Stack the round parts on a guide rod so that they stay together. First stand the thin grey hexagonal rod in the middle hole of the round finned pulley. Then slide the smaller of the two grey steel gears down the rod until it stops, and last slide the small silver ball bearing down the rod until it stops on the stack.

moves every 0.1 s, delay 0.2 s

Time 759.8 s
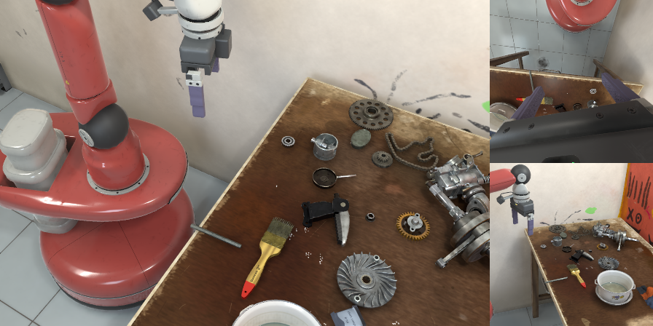C550 R483641413500600500517500599110e414610458

hold
R499500499
R499501498500500500492
R499504493499501498500
R499508486499503496485
R499515476498505493500
R500522465497506490482
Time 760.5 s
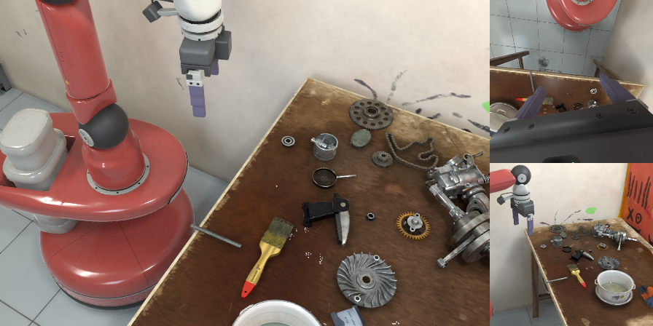C550 R483642411502600499518501598095e414610458

R500528458496507487500
R499530454495508486480
R499531452495509485500
R499531451495509485482
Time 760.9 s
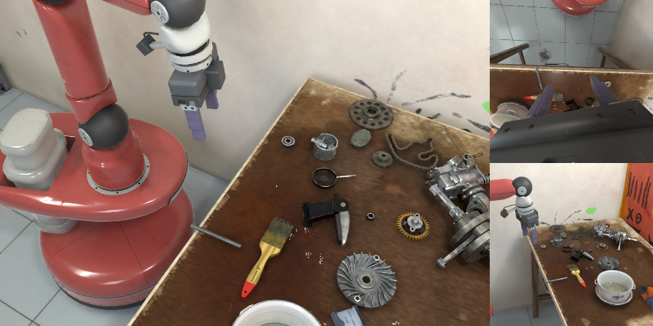C550 R483652397516599494527501596063e412610459

R499532453495509486500
R499532456495508487493
R500532464496506489500
R500531474497505492500
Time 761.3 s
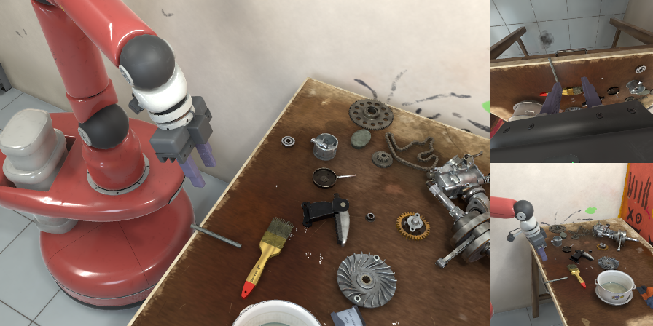C550 R483665378534593485539501592032e413610457

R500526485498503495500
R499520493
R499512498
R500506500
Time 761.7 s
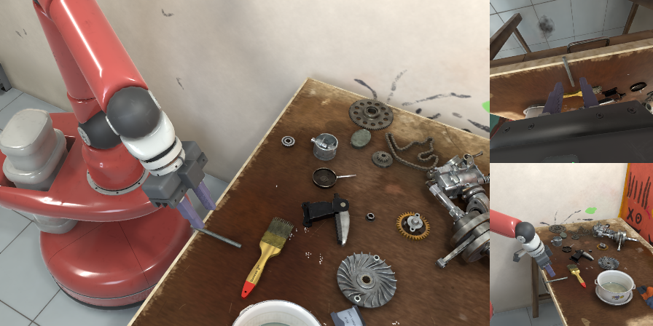C550 R483677368542589479544500590032e415610454

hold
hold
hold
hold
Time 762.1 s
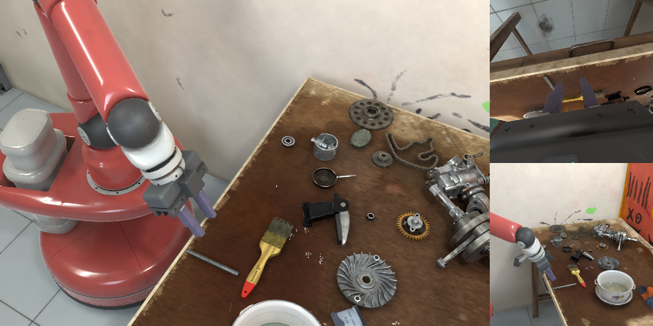C550 R483679368542588479544500590032e415610454

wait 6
R499500499
R499499497
R498498492
R497498487500501499500
R495499480
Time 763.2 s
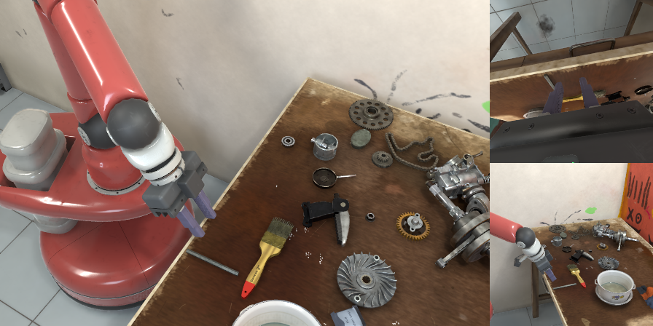C550 R482679366542588479544500590032e415610453

R494499476500501500500
R495500479
R496501484
R498501491
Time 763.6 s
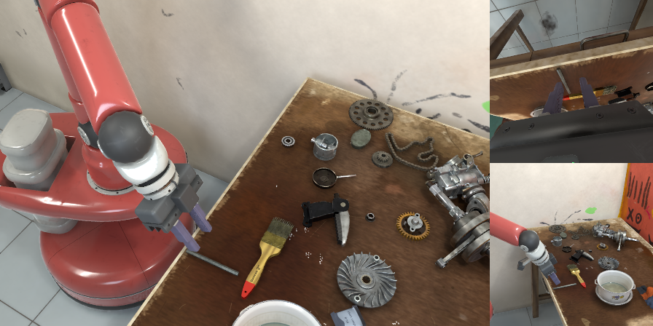C550 R480679358542588479545500589032e419611448

R499500496
hold
R499500500
hold
hold
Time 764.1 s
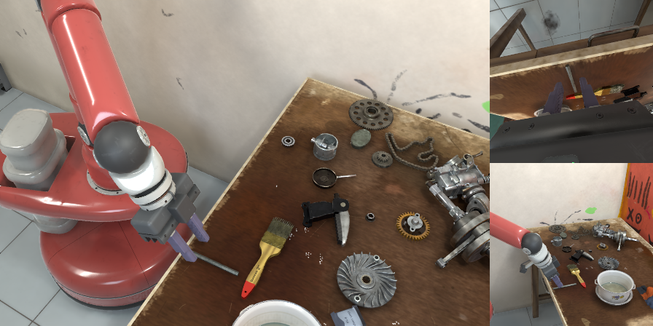C550 R480679355542588479546500589032e420611446

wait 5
R501501500
R502504500
R503508499
R503511498
R503511498
R502509499
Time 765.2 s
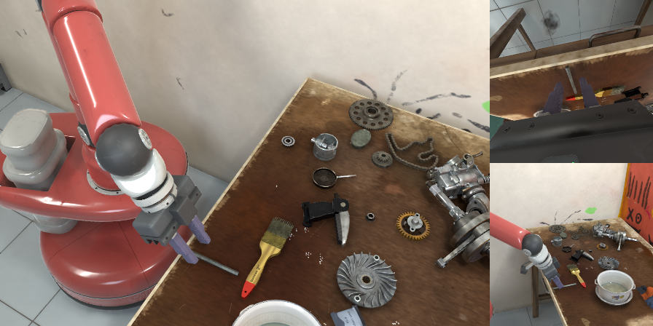C550 R481682355542588479546500589032e422611445

R501506500
R500504500
hold
hold
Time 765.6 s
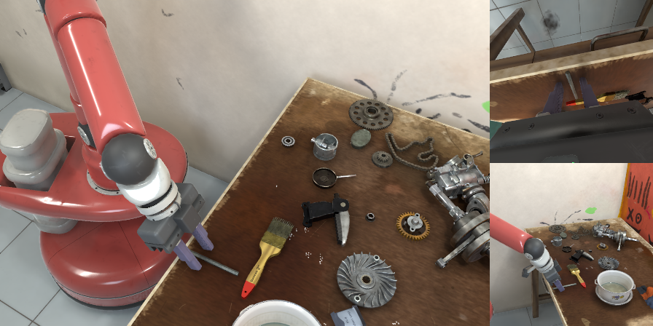C550 R482685355542588479545500589032e422611444

hold
R500501500500501500488
R500500500500501500468
hold
hold
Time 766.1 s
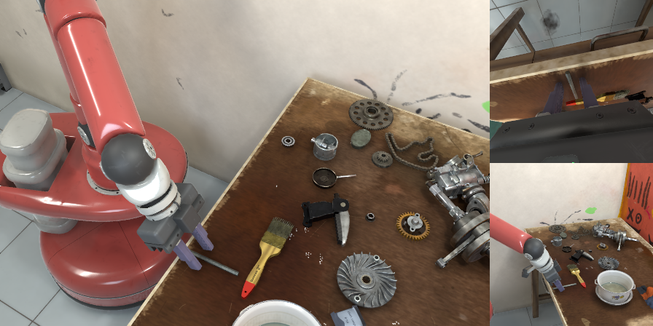C550 R481685355542588478546500589017e422611444

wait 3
R500498500
R500496500
R500490500
R500483500500499501500
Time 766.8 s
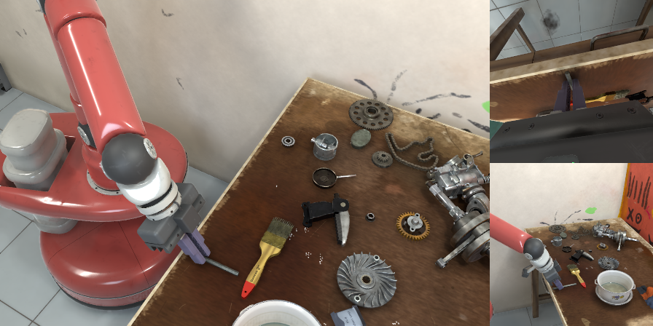C550 R482685354542588478546500589006e422611444

R502475499498497503500
R505471497496494505500
R511474495494490509500
R516480492492487513500
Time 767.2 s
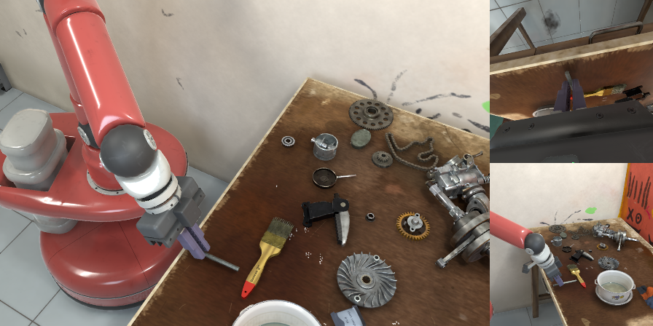C550 R482677354540589478544503590006e422611445

R521486490490484517500
R522489489488482518500
R525490490488481518500
R526490490488481518500
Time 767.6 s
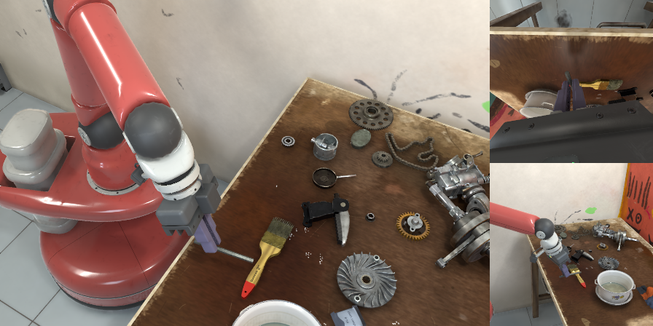C550 R489670351526593474523520595006e429613439

R527490491488481519500
R528490492488481519500
R529490492488481518500
R531490493488481518500
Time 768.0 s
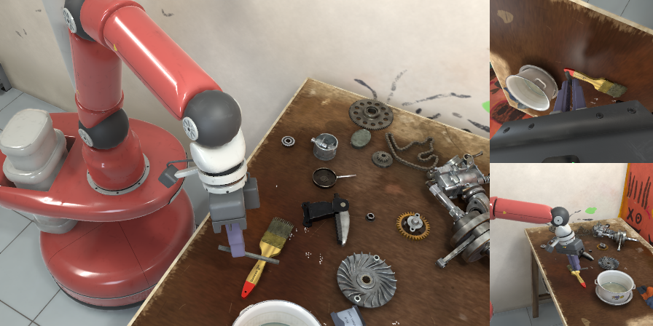C550 R500666346510593464489537592006e440616434

R532490494488481518500
R532490495488481518500
R533491495488481518500
R534492496487481519500
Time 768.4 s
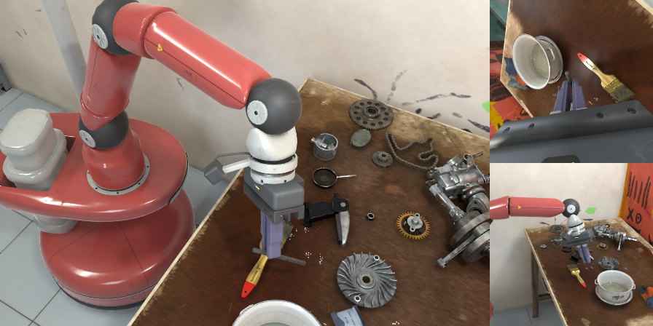C550 R513662343498587450454544578006e451621431

R535492497487482519500
R536492499488481518500
R536493500488481518500
R536494501488481518500
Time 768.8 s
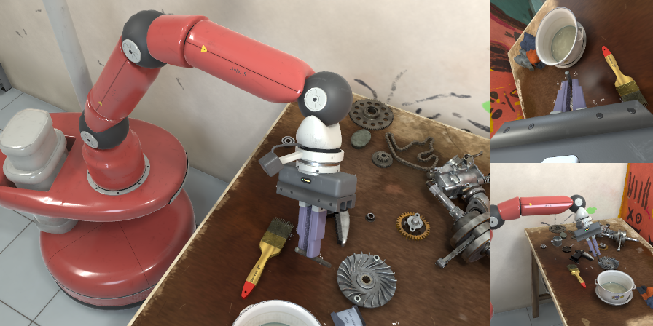C550 R528659342491575434425538554006e463627430

R536495501488481519500
R536496502488481518500
R535498503489482517500
R533500503490484516500
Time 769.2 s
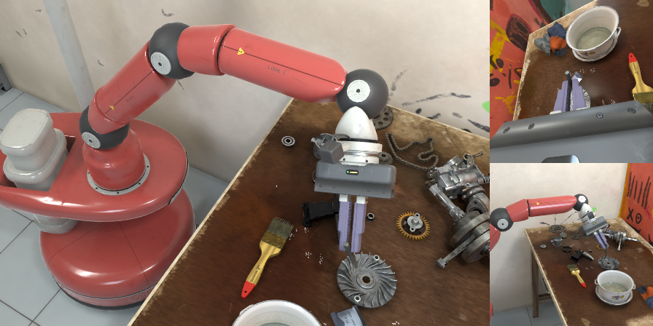C550 R543657342492561421406522526006e472634431

R527505502491487513500
R522508502493490509500
R514508501496494505500
R508507501
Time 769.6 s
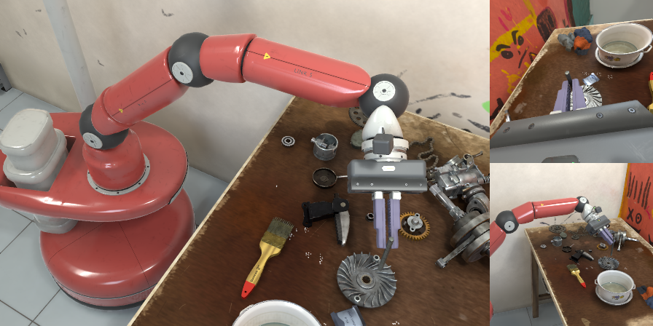C550 R556658343498549413400503503006e479638432

R503505500
hold
hold
hold
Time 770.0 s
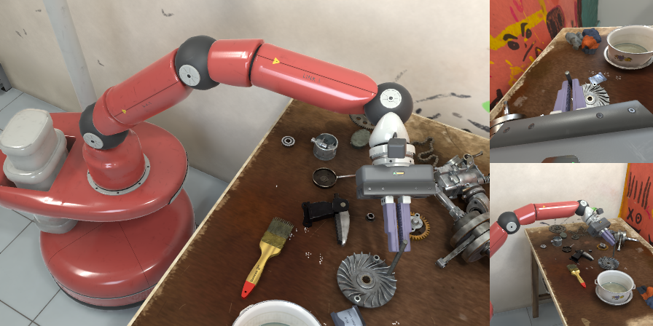C550 R559661343500547412400500500006e480640432

hold
hold
hold
R498498501
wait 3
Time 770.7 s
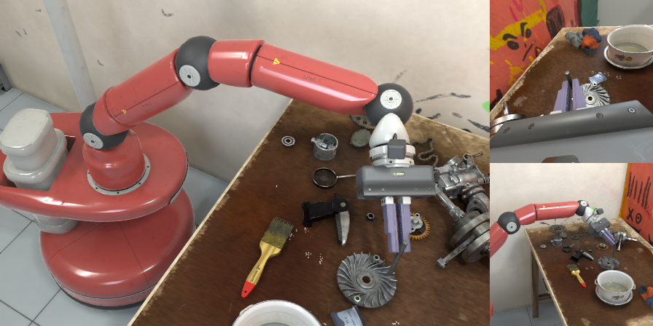C550 R559661343500547412400500500006e480639432

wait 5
R496500500
R491501500
R485501500
R481502500
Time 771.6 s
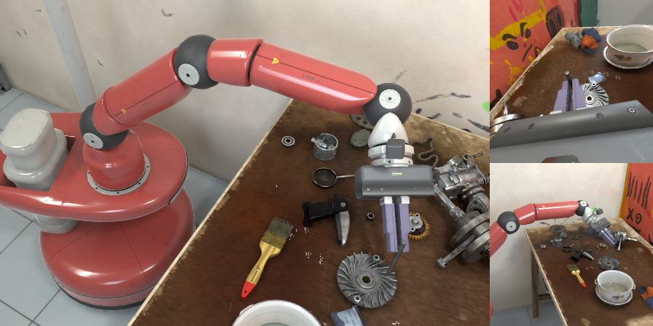C550 R557661343500547412400500500006e479638433

R482504500
R487507500
R493508500
R497509500
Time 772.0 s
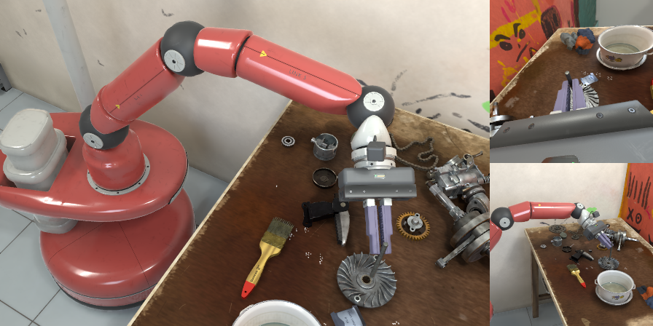C550 R551663343500547412400500500006e473633435

R499507500
R499507500
R499506500
R499506500
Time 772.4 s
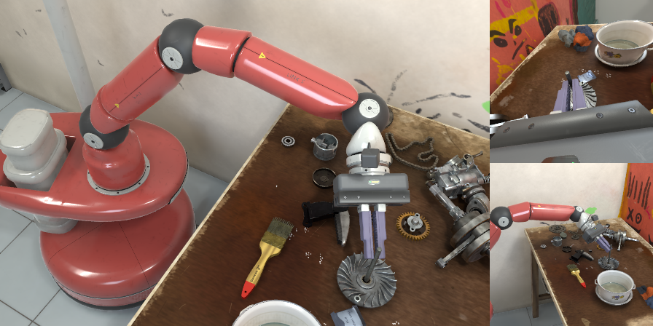C550 R551667343500547412400500500006e473633435

R500505500
R500503500
hold
R499501500
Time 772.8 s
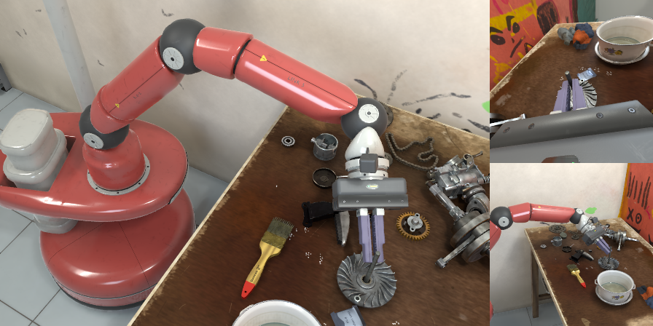C550 R551669343500547412400500500006e473633435

hold
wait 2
R499500500501500500530
hold
hold
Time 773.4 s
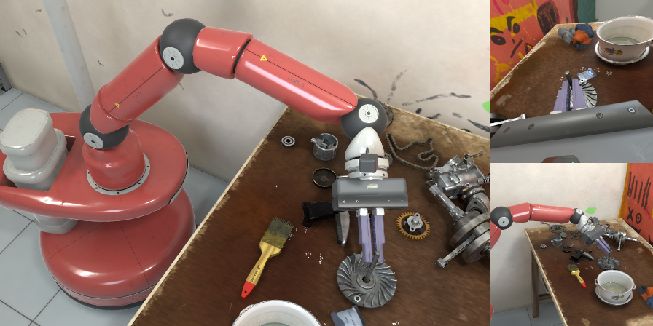C550 R551669343500547412400500500014e473633435

hold
hold
hold
hold
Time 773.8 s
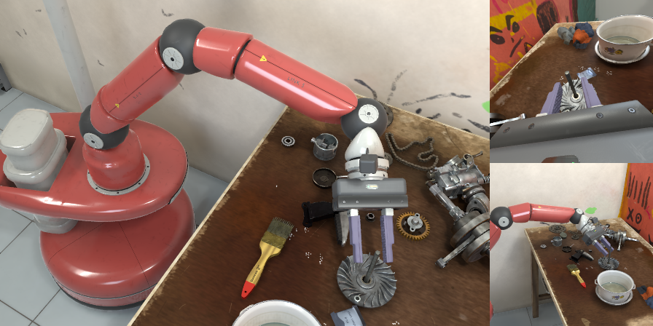C550 R551669343500547412400500500036e473633435

hold
hold
hold
hold
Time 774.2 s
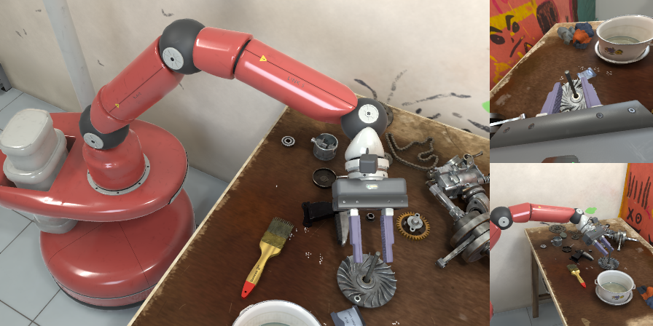C550 R550669343500547412400500500036e473633435

hold
hold
hold
hold
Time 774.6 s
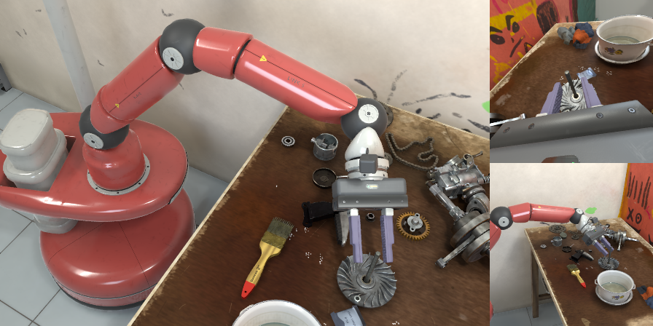C550 R550669343500547412400500500036e473633435

hold
R500498500
R500497501
R500495503500498501500
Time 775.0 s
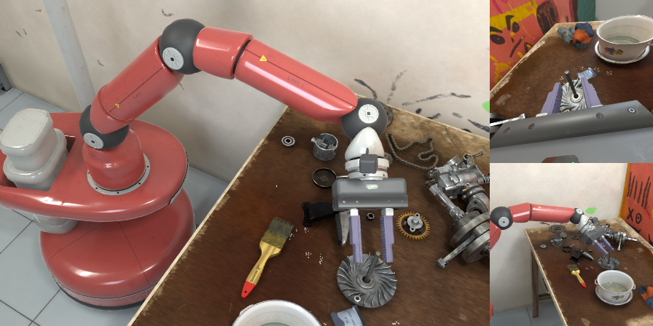C550 R551669343500547412400500500036e473633435

R501492508501496501500
R504490517502491501500
R508491527503486502500
R512495538505481503500
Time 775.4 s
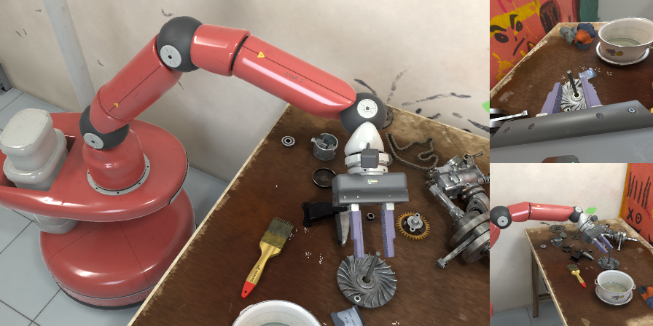C550 R552666346505548413400499494036e471630437

R515499546506477504497
R516502551507475504500
R516504552507474504500
R516504552507473504500
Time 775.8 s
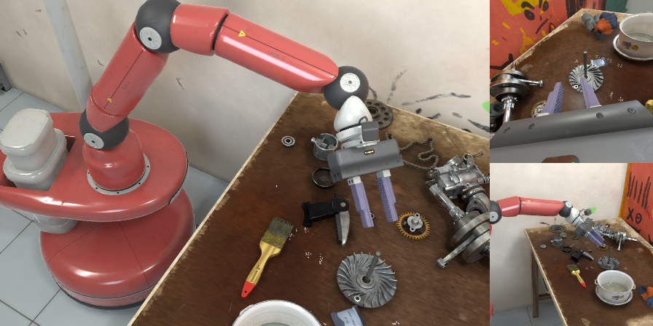C550 R558666364528556422407496464033e460623441

R516504553507473504500
R516504553507474504500
R517504552507474504500
R516506549507476504500
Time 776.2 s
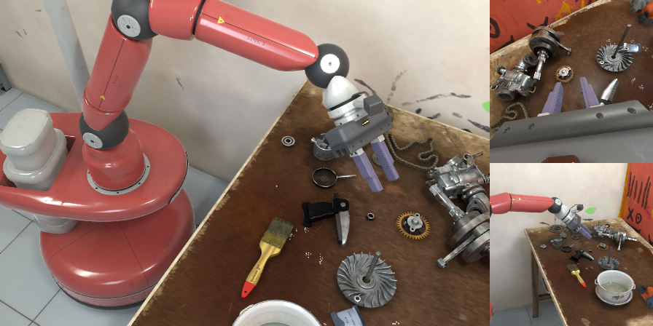C550 R565668386550564442427496432033e452618443

R514507546506478503500
R511511537505483502500
R508514528503488502500
R504514517502493501500
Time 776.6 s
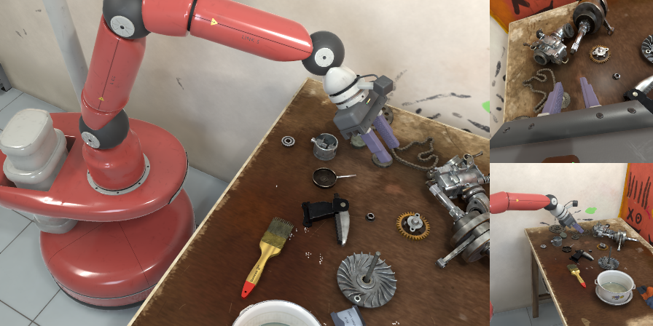C550 R571671404562570465451499413033e450618441

R502510510
R500505503
hold
hold
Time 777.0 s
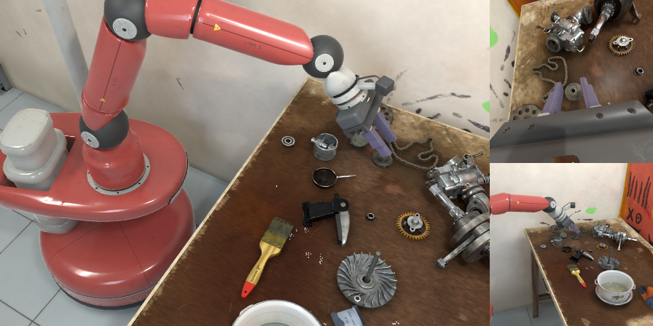C550 R572676410563572470457500410033e451618441

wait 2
R499499500
hold
R499501500
R499504499
R499508499
R499511500
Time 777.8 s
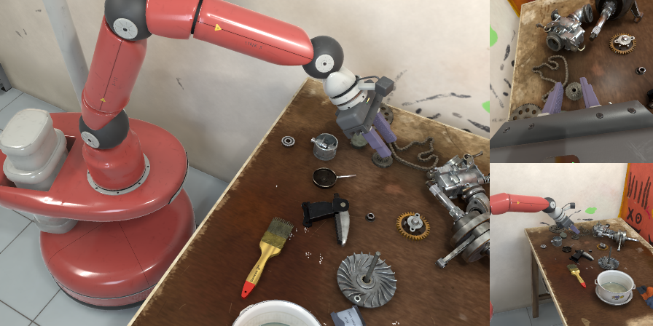C550 R572676410563572470457500410033e451618441

R500511500
R500510500
R499507500
R499504500
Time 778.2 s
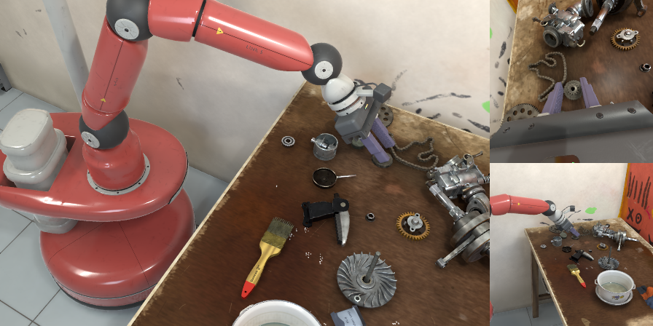C550 R573681410563572470456500410033e452619441

hold
R499500499
R499500499500500500467
hold
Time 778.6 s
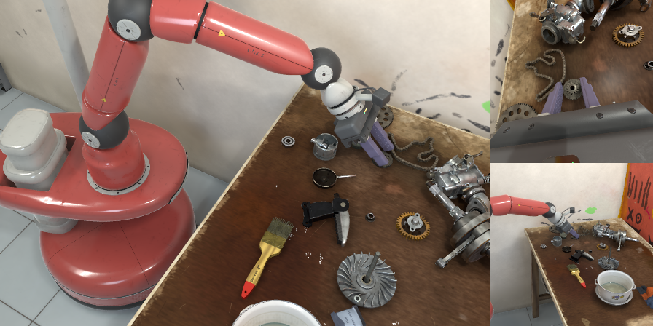C550 R573682410563572470457500410033e452619441

hold
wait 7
R500498499
R500496499
R499489499
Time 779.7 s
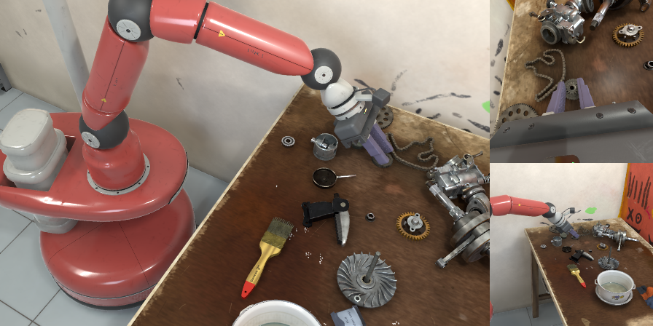C550 R572682410563572470457500410023e452619441

R498480498
R495470493499503498500
R492466486497506496500
R486468474495511493500
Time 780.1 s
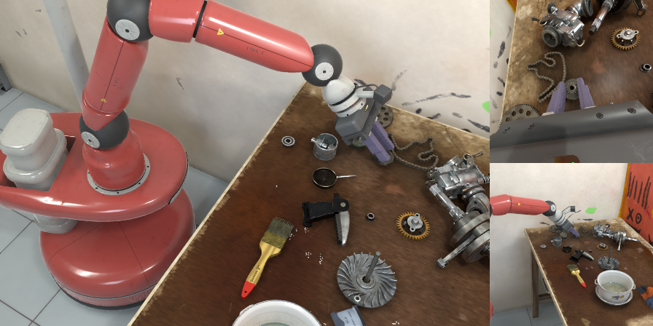C550 R572677409563572469456500410023e450618441

R480474464493515491500
R476480456492518489500
R474484452491519488500
R473487449490520488500
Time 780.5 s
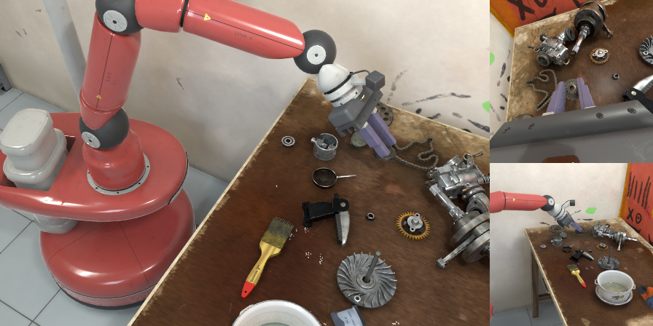C550 R566666397563562454442498419023e444615445

R472487450490521488500
R472487450491521487500
R474487451491520487500
R477488454491518489500
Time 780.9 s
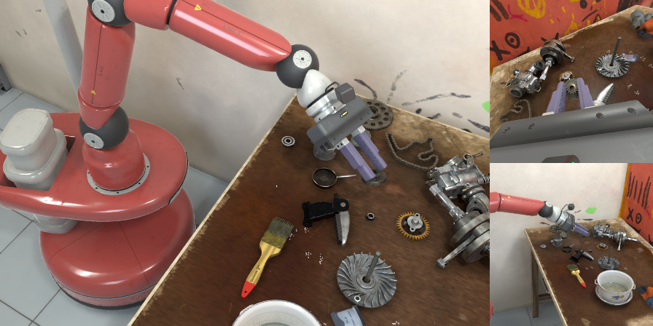C550 R555660377555544429421500439023e443615448

R481490460492516490500
R486492470494512493500e509504492
R491495480497508495500
R495496489
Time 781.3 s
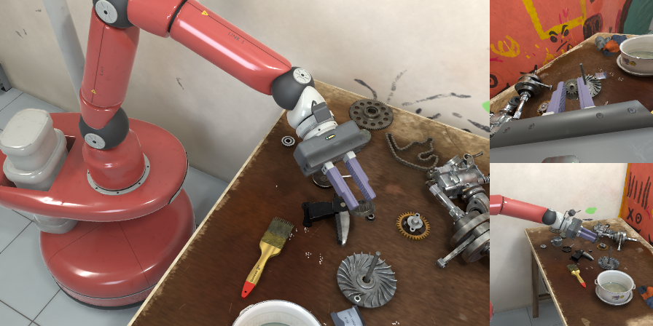C550 R546656360541528413409507459023e446616446

R498498495
R499499499499500500500
hold
hold
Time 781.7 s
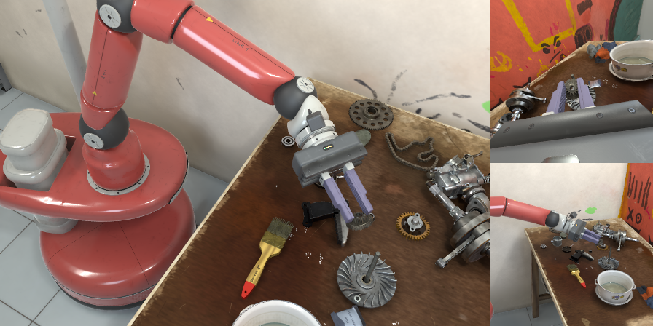C550 R545655355538525411408509463023e447616444

hold
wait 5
R501499495
R503499491
R505500485
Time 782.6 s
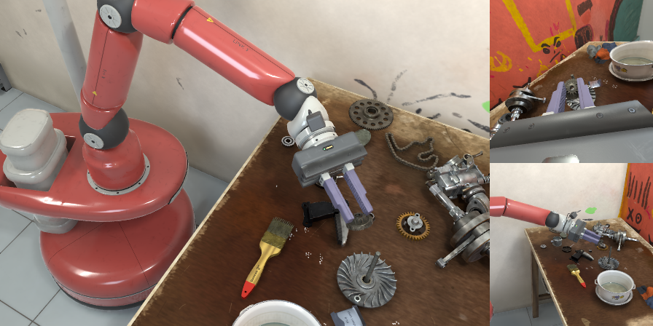C550 R545655355538524411408509463023e447617444

R506499482
R506499480
R506499482
R505499486
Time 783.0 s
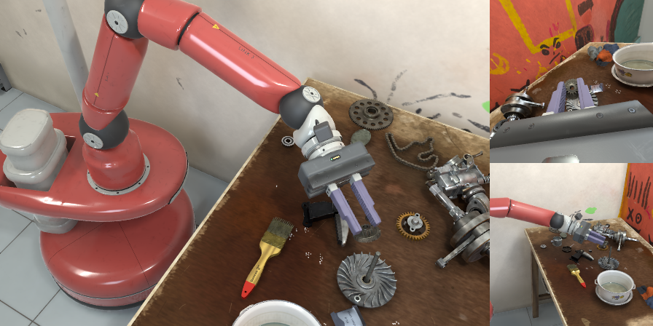C550 R548656348538525411407509463023e452619441

R503500490
R502500494
R502501497
R502500497
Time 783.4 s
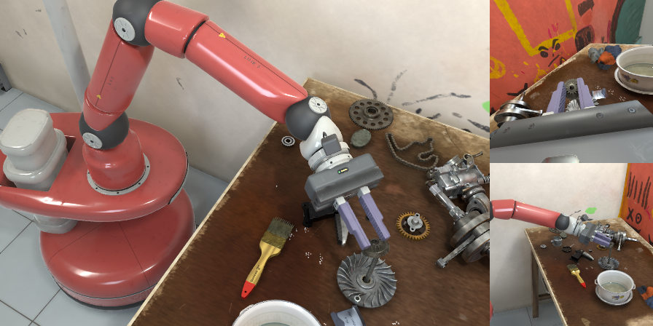C550 R549656343538525411407509463023e454620439

R501500497501500500500
R500500497503500502500
R500500498506500503500
R500499498510500506500
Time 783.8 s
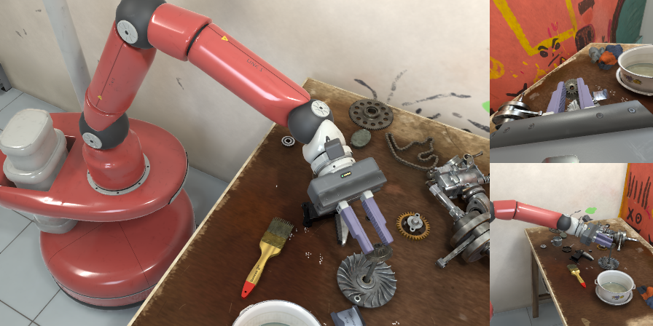C550 R550657342538527411407509463023e455621438

R500499497513500508500
R501500498515500509500
R501501498516500509500
R501501499517500510500
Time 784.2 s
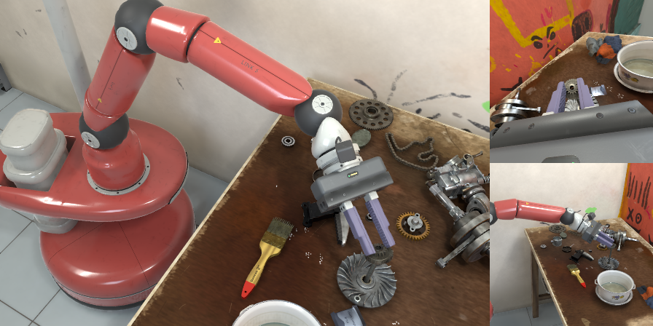C550 R551657341534545417407506465023e456622434

R501501498517500510500
R501502499514499508500
R500502500510499506500
R499502501506500503500
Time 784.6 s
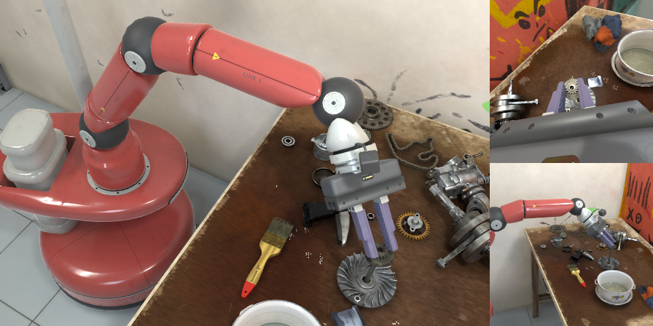C550 R551658340527567430406501465023e460628425

R499502501
R498502501501500501500
R498502501
R499501501
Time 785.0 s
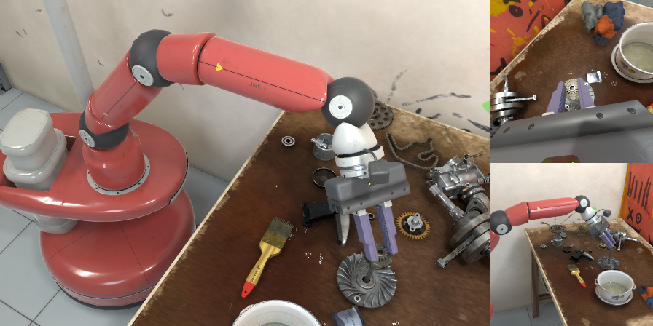C550 R551659340524571434406500465023e462629422

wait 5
R499498501
hold
hold
hold
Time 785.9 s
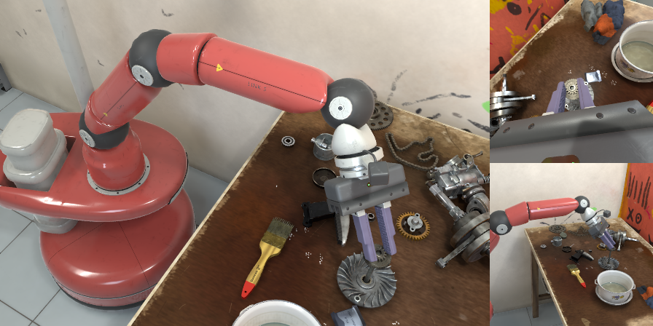C550 R551660341524572435406500465023e462629422

R499499501
R499501501
R499505501
R499510501
R499516501
R500521501
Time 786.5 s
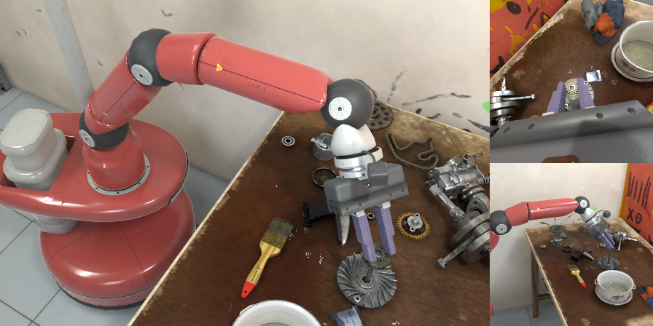C550 R551661341524572435406500465023e461629423

R500524500
R499525501
R499523501
R499519501
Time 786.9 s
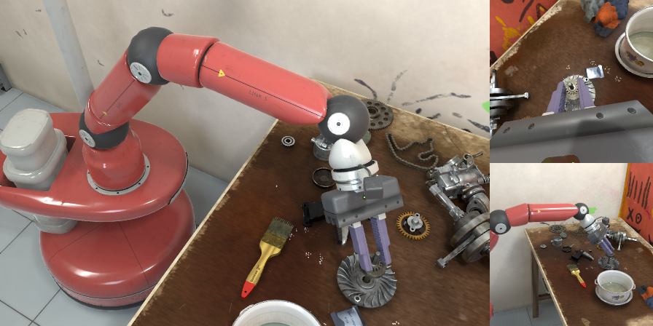C550 R551671341524572435406500465023e461629423

R499514500
R499510500
R499505501
R499503501
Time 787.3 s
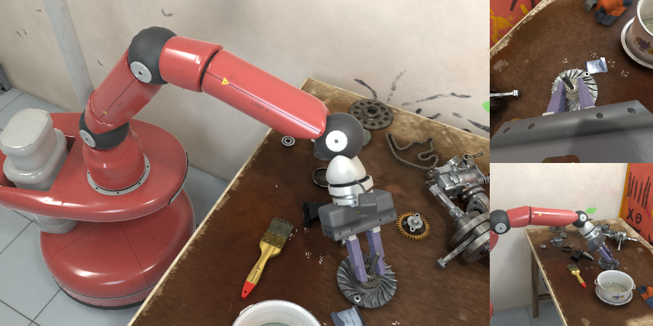C550 R551678341524572435406500465023e462629423

R499501501
hold
hold
hold
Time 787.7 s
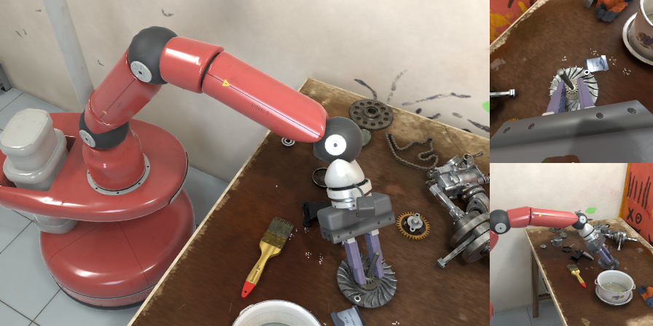C550 R551680341524571434406500465023e462629424

hold
R500500500501500500519
hold
R499499500
hold
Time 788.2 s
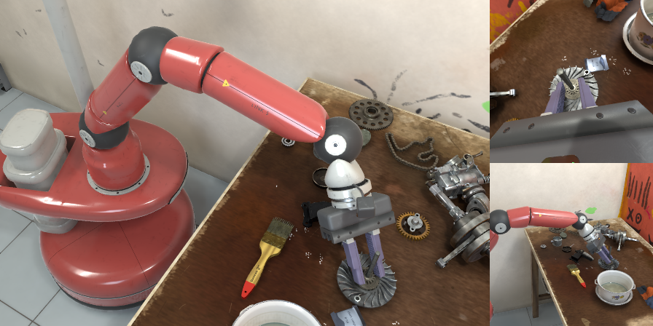C550 R551680341524572435406500465041e462629423

hold
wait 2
R499497501
R498491505
R496486510
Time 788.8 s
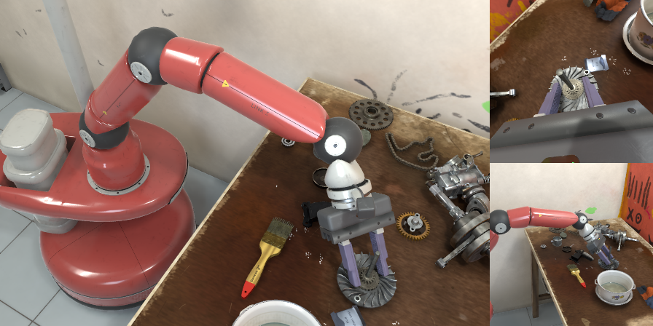C550 R551680341524572435406500465042e462629423

R493481518
R490479526
R487481536
R484487544500499500500
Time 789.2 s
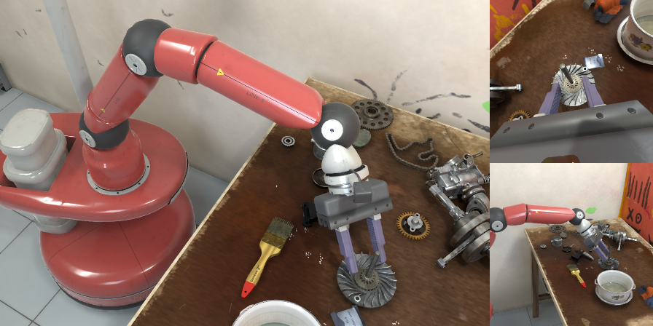C550 R549673348524572435406501465042e458625428

R482493550
R482497553500499501500
R482499554500499501500
R481500554
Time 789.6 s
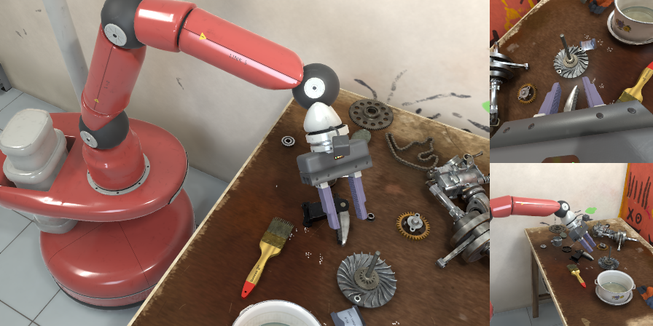C550 R542669367525572435407500464042e447617439

R480499554500499500500
R481499553
R481499554501499500500
R481500552501499500500
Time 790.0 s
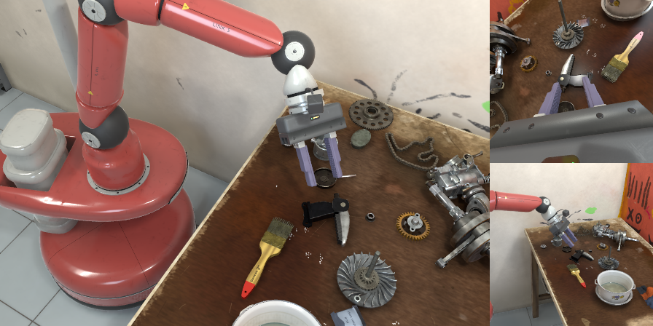C550 R535669390526571435407500463042e436613449

R482501551
R483504548500499501500
R485508540
R488512531501499500500
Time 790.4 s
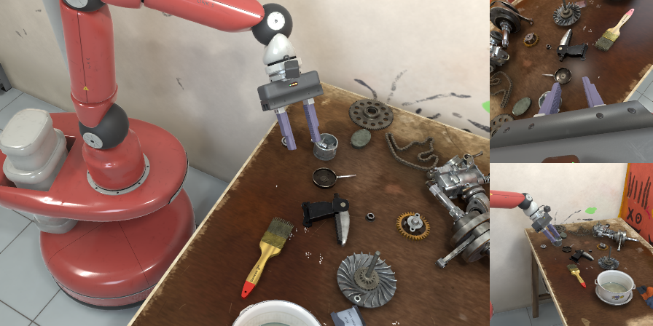C550 R528670411527571435408500461042e426611455

R492512519
R496510511
R498506504
R499503501
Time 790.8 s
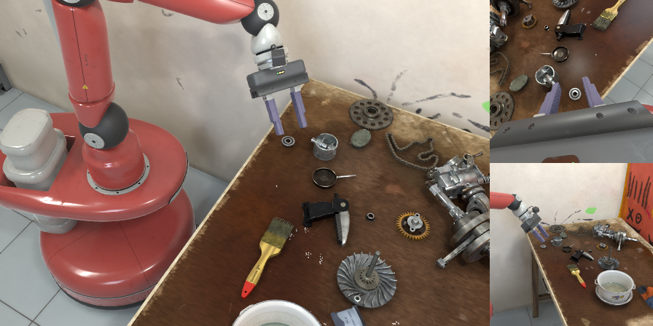C550 R524675421528572436408500460042e424611456

hold
hold
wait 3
R499500499
hold
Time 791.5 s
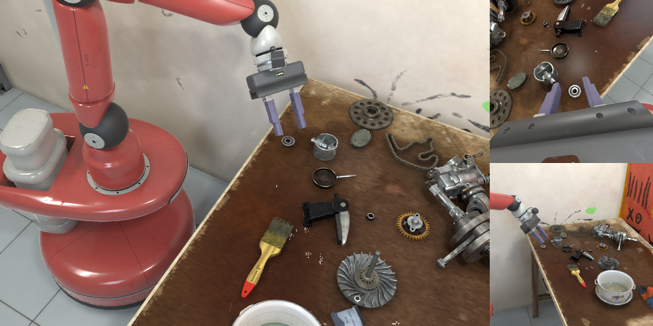C550 R524676421528572436408500460042e424611456

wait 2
R499502499
R499506499
R499511499
R499513499
R499514500
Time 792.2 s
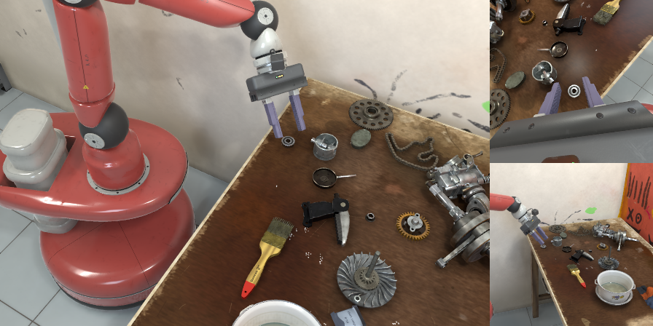C550 R524678421528572436408500460042e424611456

R499512500
R499508500
R499505499
hold
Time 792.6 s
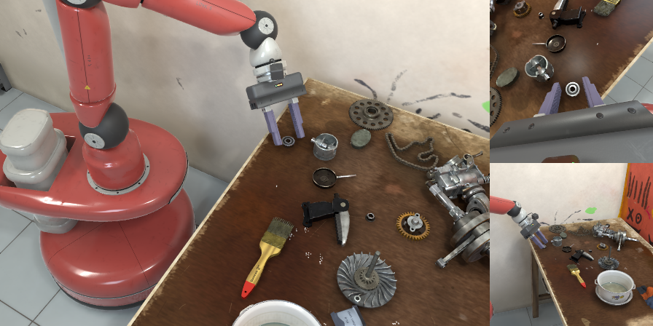C550 R524683421528572436408500460042e426611456

hold
R499499500500500500460
R499499500500500500460
R499499500500500500465
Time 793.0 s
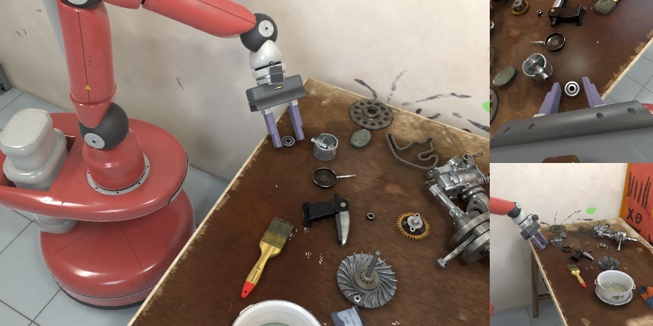C550 R524684421528572436408500461035e426611456

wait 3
R500499499
R500496499
R500489499
R499480497
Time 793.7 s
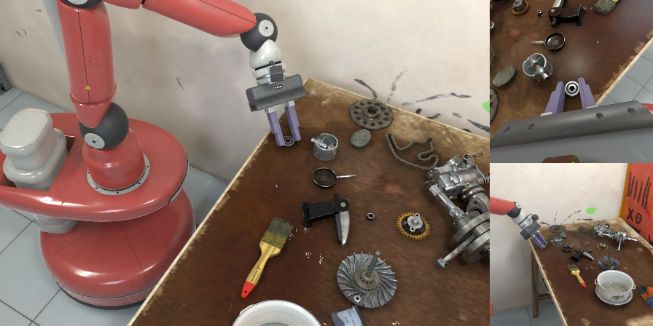C550 R524683421527572436408500460026e426611456

R501472492498500499500
R504468484497500498500
R509471472494501496500
R512477461492501495500
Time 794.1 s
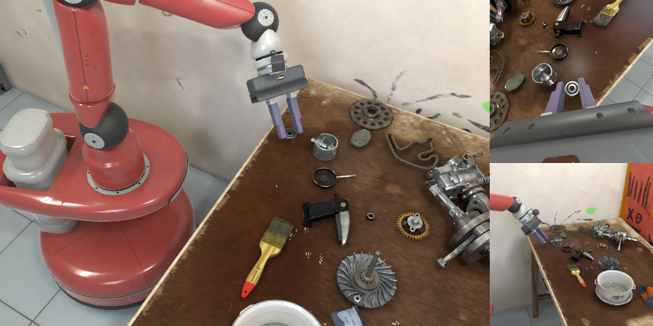C550 R525673418528570435408500460026e424611456

R515483452490501494500
R516486448490501493500
R517488447489501493500
R517489447489501493500
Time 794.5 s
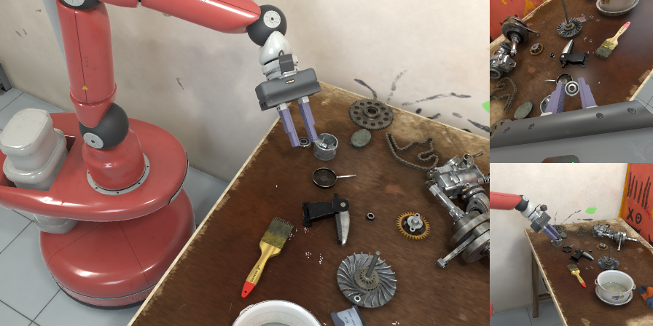C550 R531666400532559426408502462026e428611453

R517489446489501492500
R517489446489501492500
R517488447489501493500
R517489447489501493500
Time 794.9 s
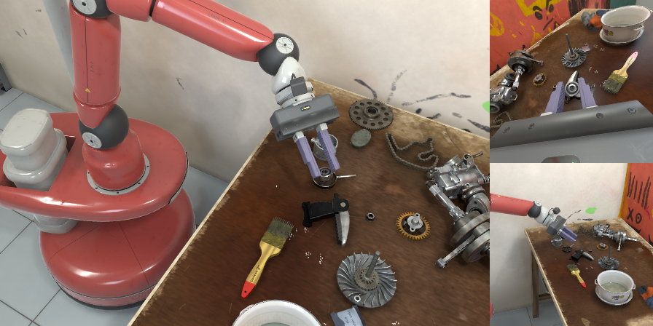C550 R538661378536544418407506463026e436613449

R516490451490500493500
R514492456491500494500
R510493467493500496500
R507495478496501497500
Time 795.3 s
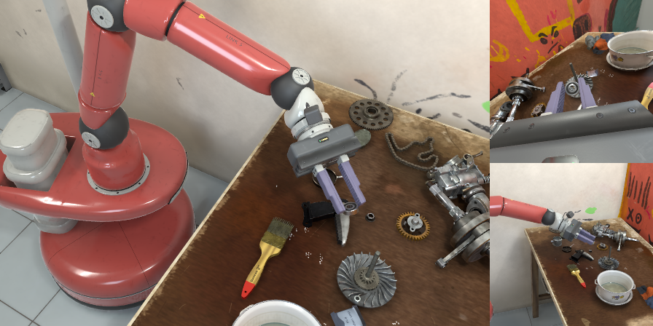C550 R545658357538529412407508463026e445616442

R503497489
R501498496499500499500
R500499499
hold
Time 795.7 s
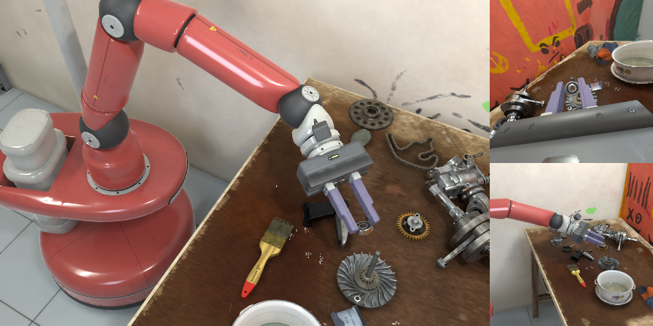C550 R547657351538525411407509463026e449618440

hold
hold
hold
hold
R499499501
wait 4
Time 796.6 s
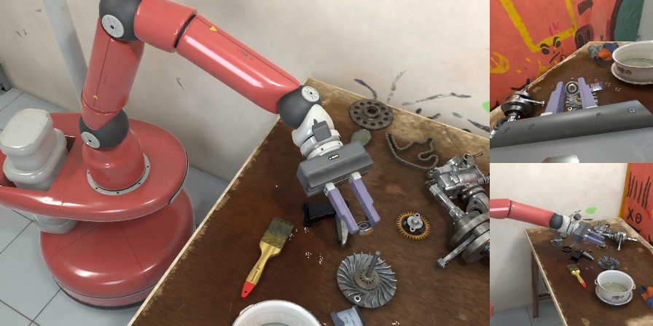C550 R547657351538525411408509463026e449618440

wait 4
R500500496
R502500492
R504500486e506504490
R506499483
R505499484
R504500489
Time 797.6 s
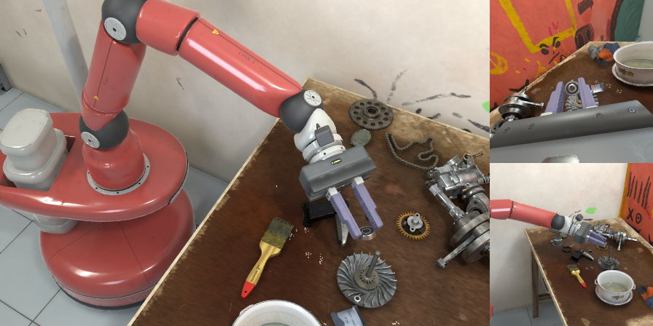C550 R548657347538525411407509463026e451619437

R502499493
R502500495
R502501496
R501501497501500500500
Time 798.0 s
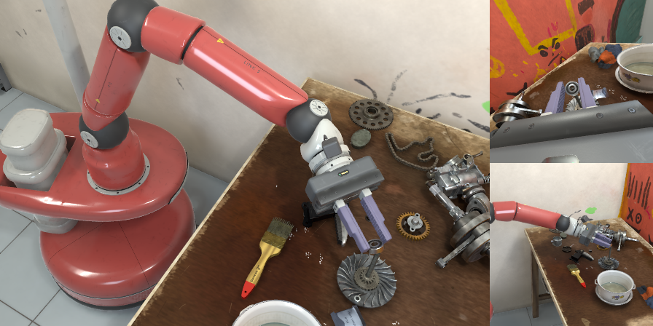C550 R550657343538525411408509463026e453620435

R500500498503500502500
R500500498506500503500
R500501498509500505500
R501501498512500507500
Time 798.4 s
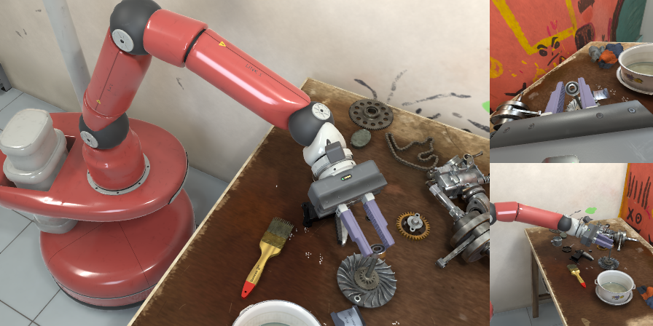C550 R550658342537528412407508463026e454621434

R501501499515500509500
R500502499517500510500
R499502499517500510500
R500502500516500510500
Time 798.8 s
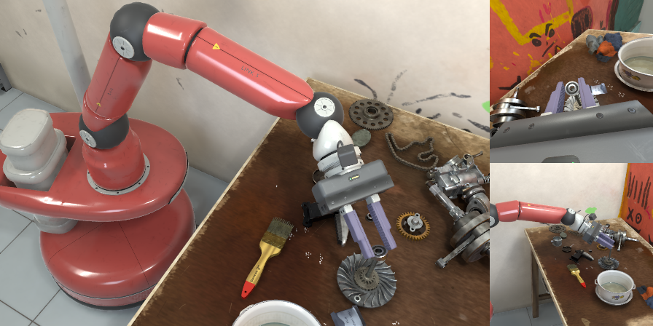C550 R551659341533547418406505465026e455623428

R500503501514499508500
R499504501511499506500
R499504501507500504500
R499503501504500503500
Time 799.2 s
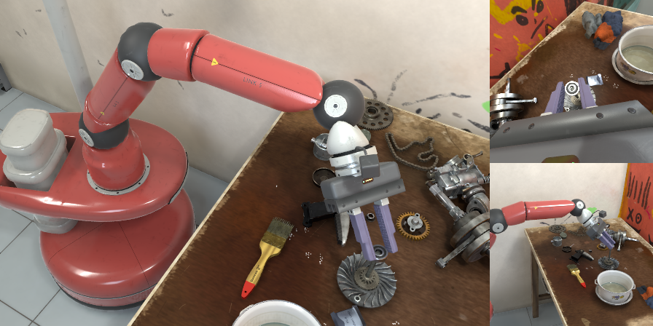C550 R551660341527567431406501465026e459628421

hold
hold
hold
R500500500
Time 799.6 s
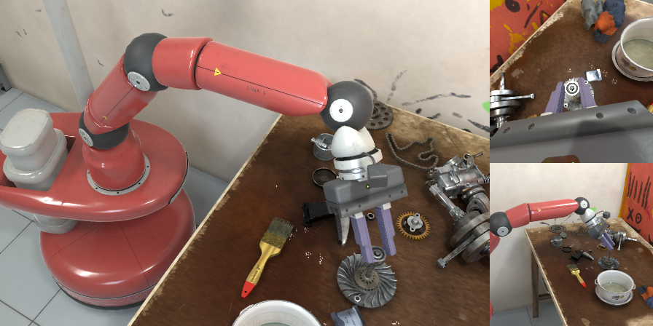C550 R551661341524572435406500465026e460629420

R500501500
R499506501
R499511501
R499518500
R499522500
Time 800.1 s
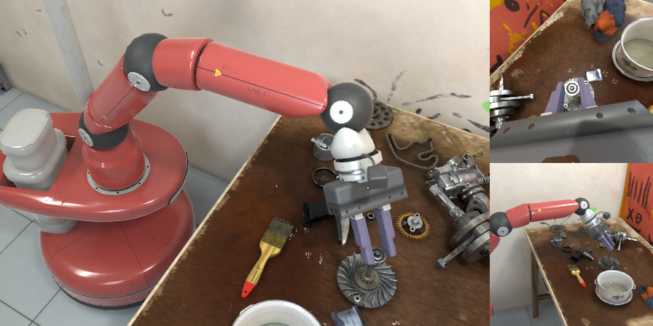C550 R551663341524572435406500465026e460629420

R499524501
R499521501
R500517501
R499512500
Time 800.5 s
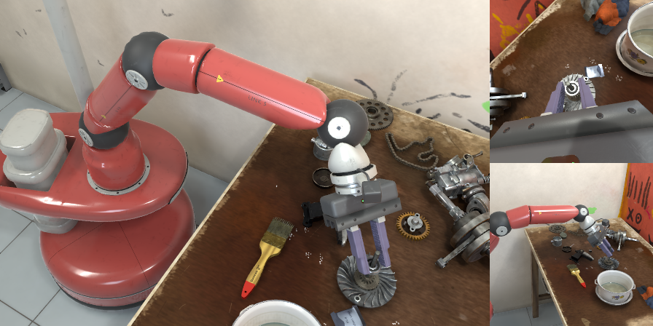C550 R551672341524572435406500465026e459629420

R499507500
R499504500
hold
R500501501
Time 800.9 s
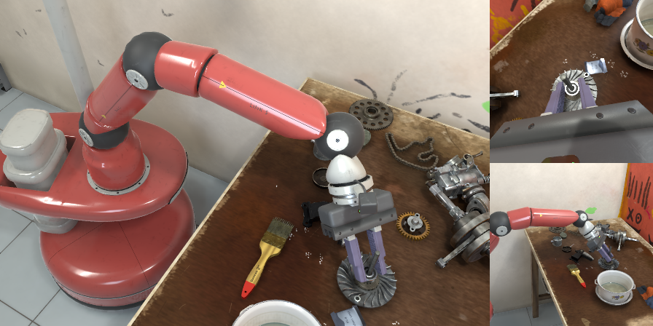C550 R551677341524572435406500465026e460629420

hold
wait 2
R499501500501500500516
R499500500
hold
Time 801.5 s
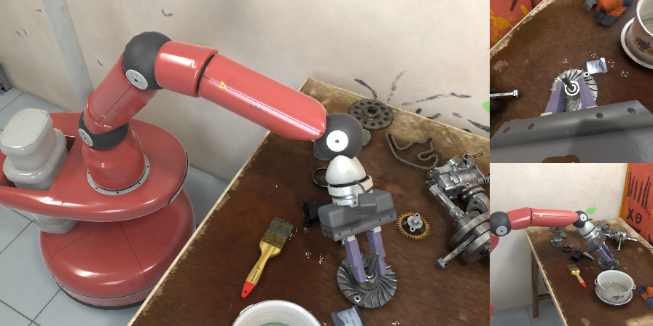C550 R551677341524572435406500465027e460629420

hold
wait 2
R500498501
R499497502
R498493504
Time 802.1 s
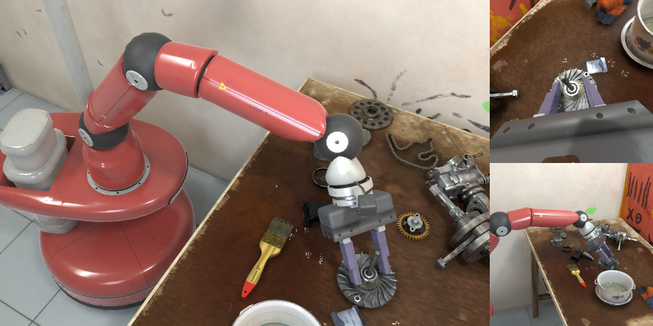C550 R551678341524572435406500465042e460629420

R497487507
R495477511
R493468516
R492461520
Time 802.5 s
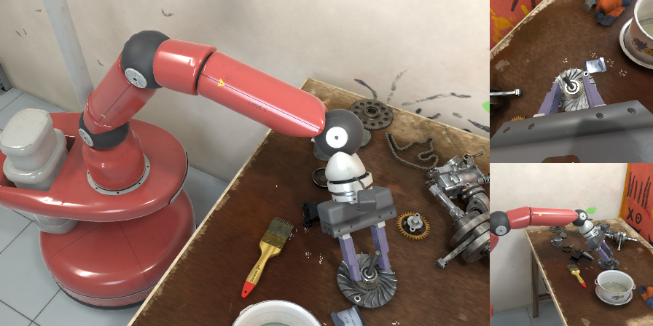C550 R551674343524572435406500465042e458628422

R491458523
R491459523
R492462522
R494471517
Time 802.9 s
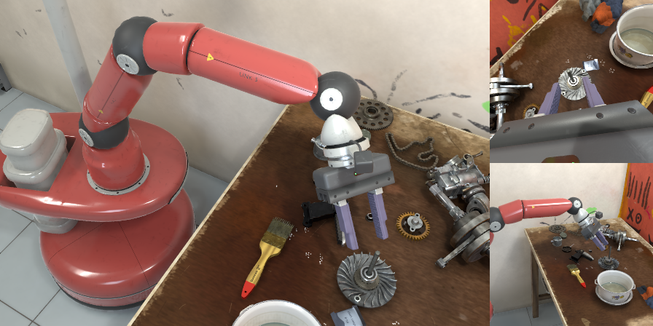C550 R547659351524572435406500465042e454623427

R495480511
R497489505
R498495502
hold
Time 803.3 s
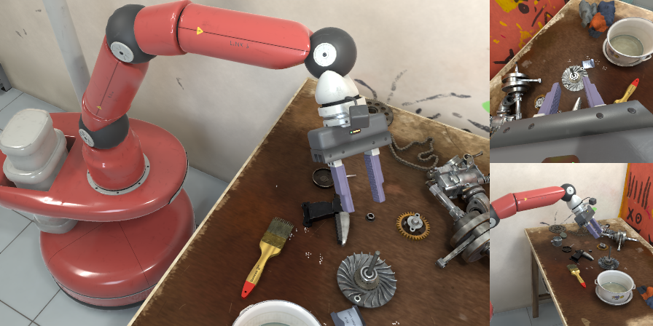C550 R545648357524572435406500465042e452622430

hold
hold
hold
hold
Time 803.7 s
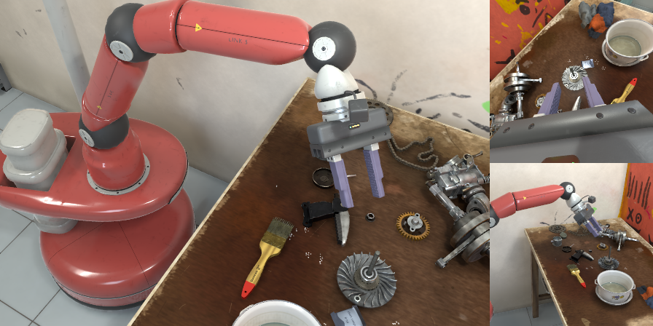C550 R545647357524572435406500465042e452621430

hold
hold
hold
hold
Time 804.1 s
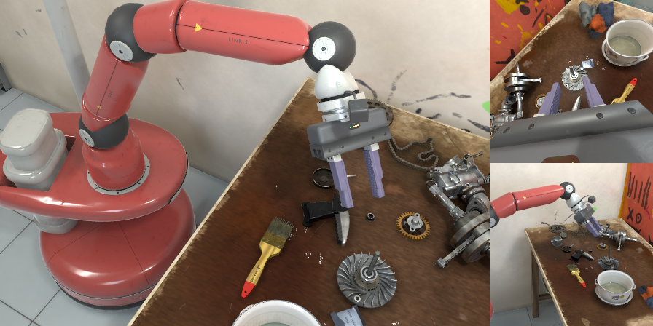C550 R545647357524572435406500465042e452622430

hold
hold
hold
hold
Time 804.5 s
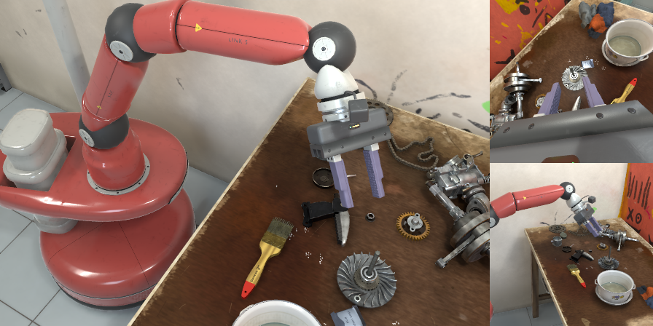C550 R545648357524572435406500465042e452622430

hold
hold
hold
hold
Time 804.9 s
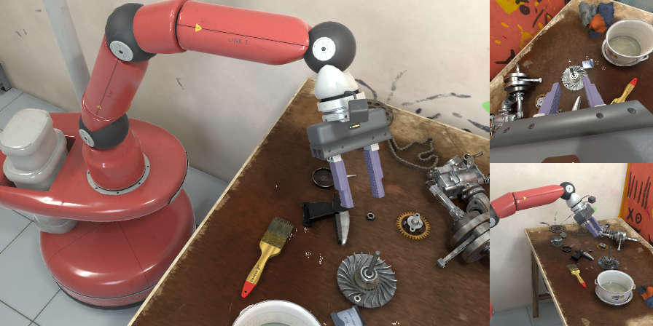C550 R545648357524572435406500465042e452622430

done
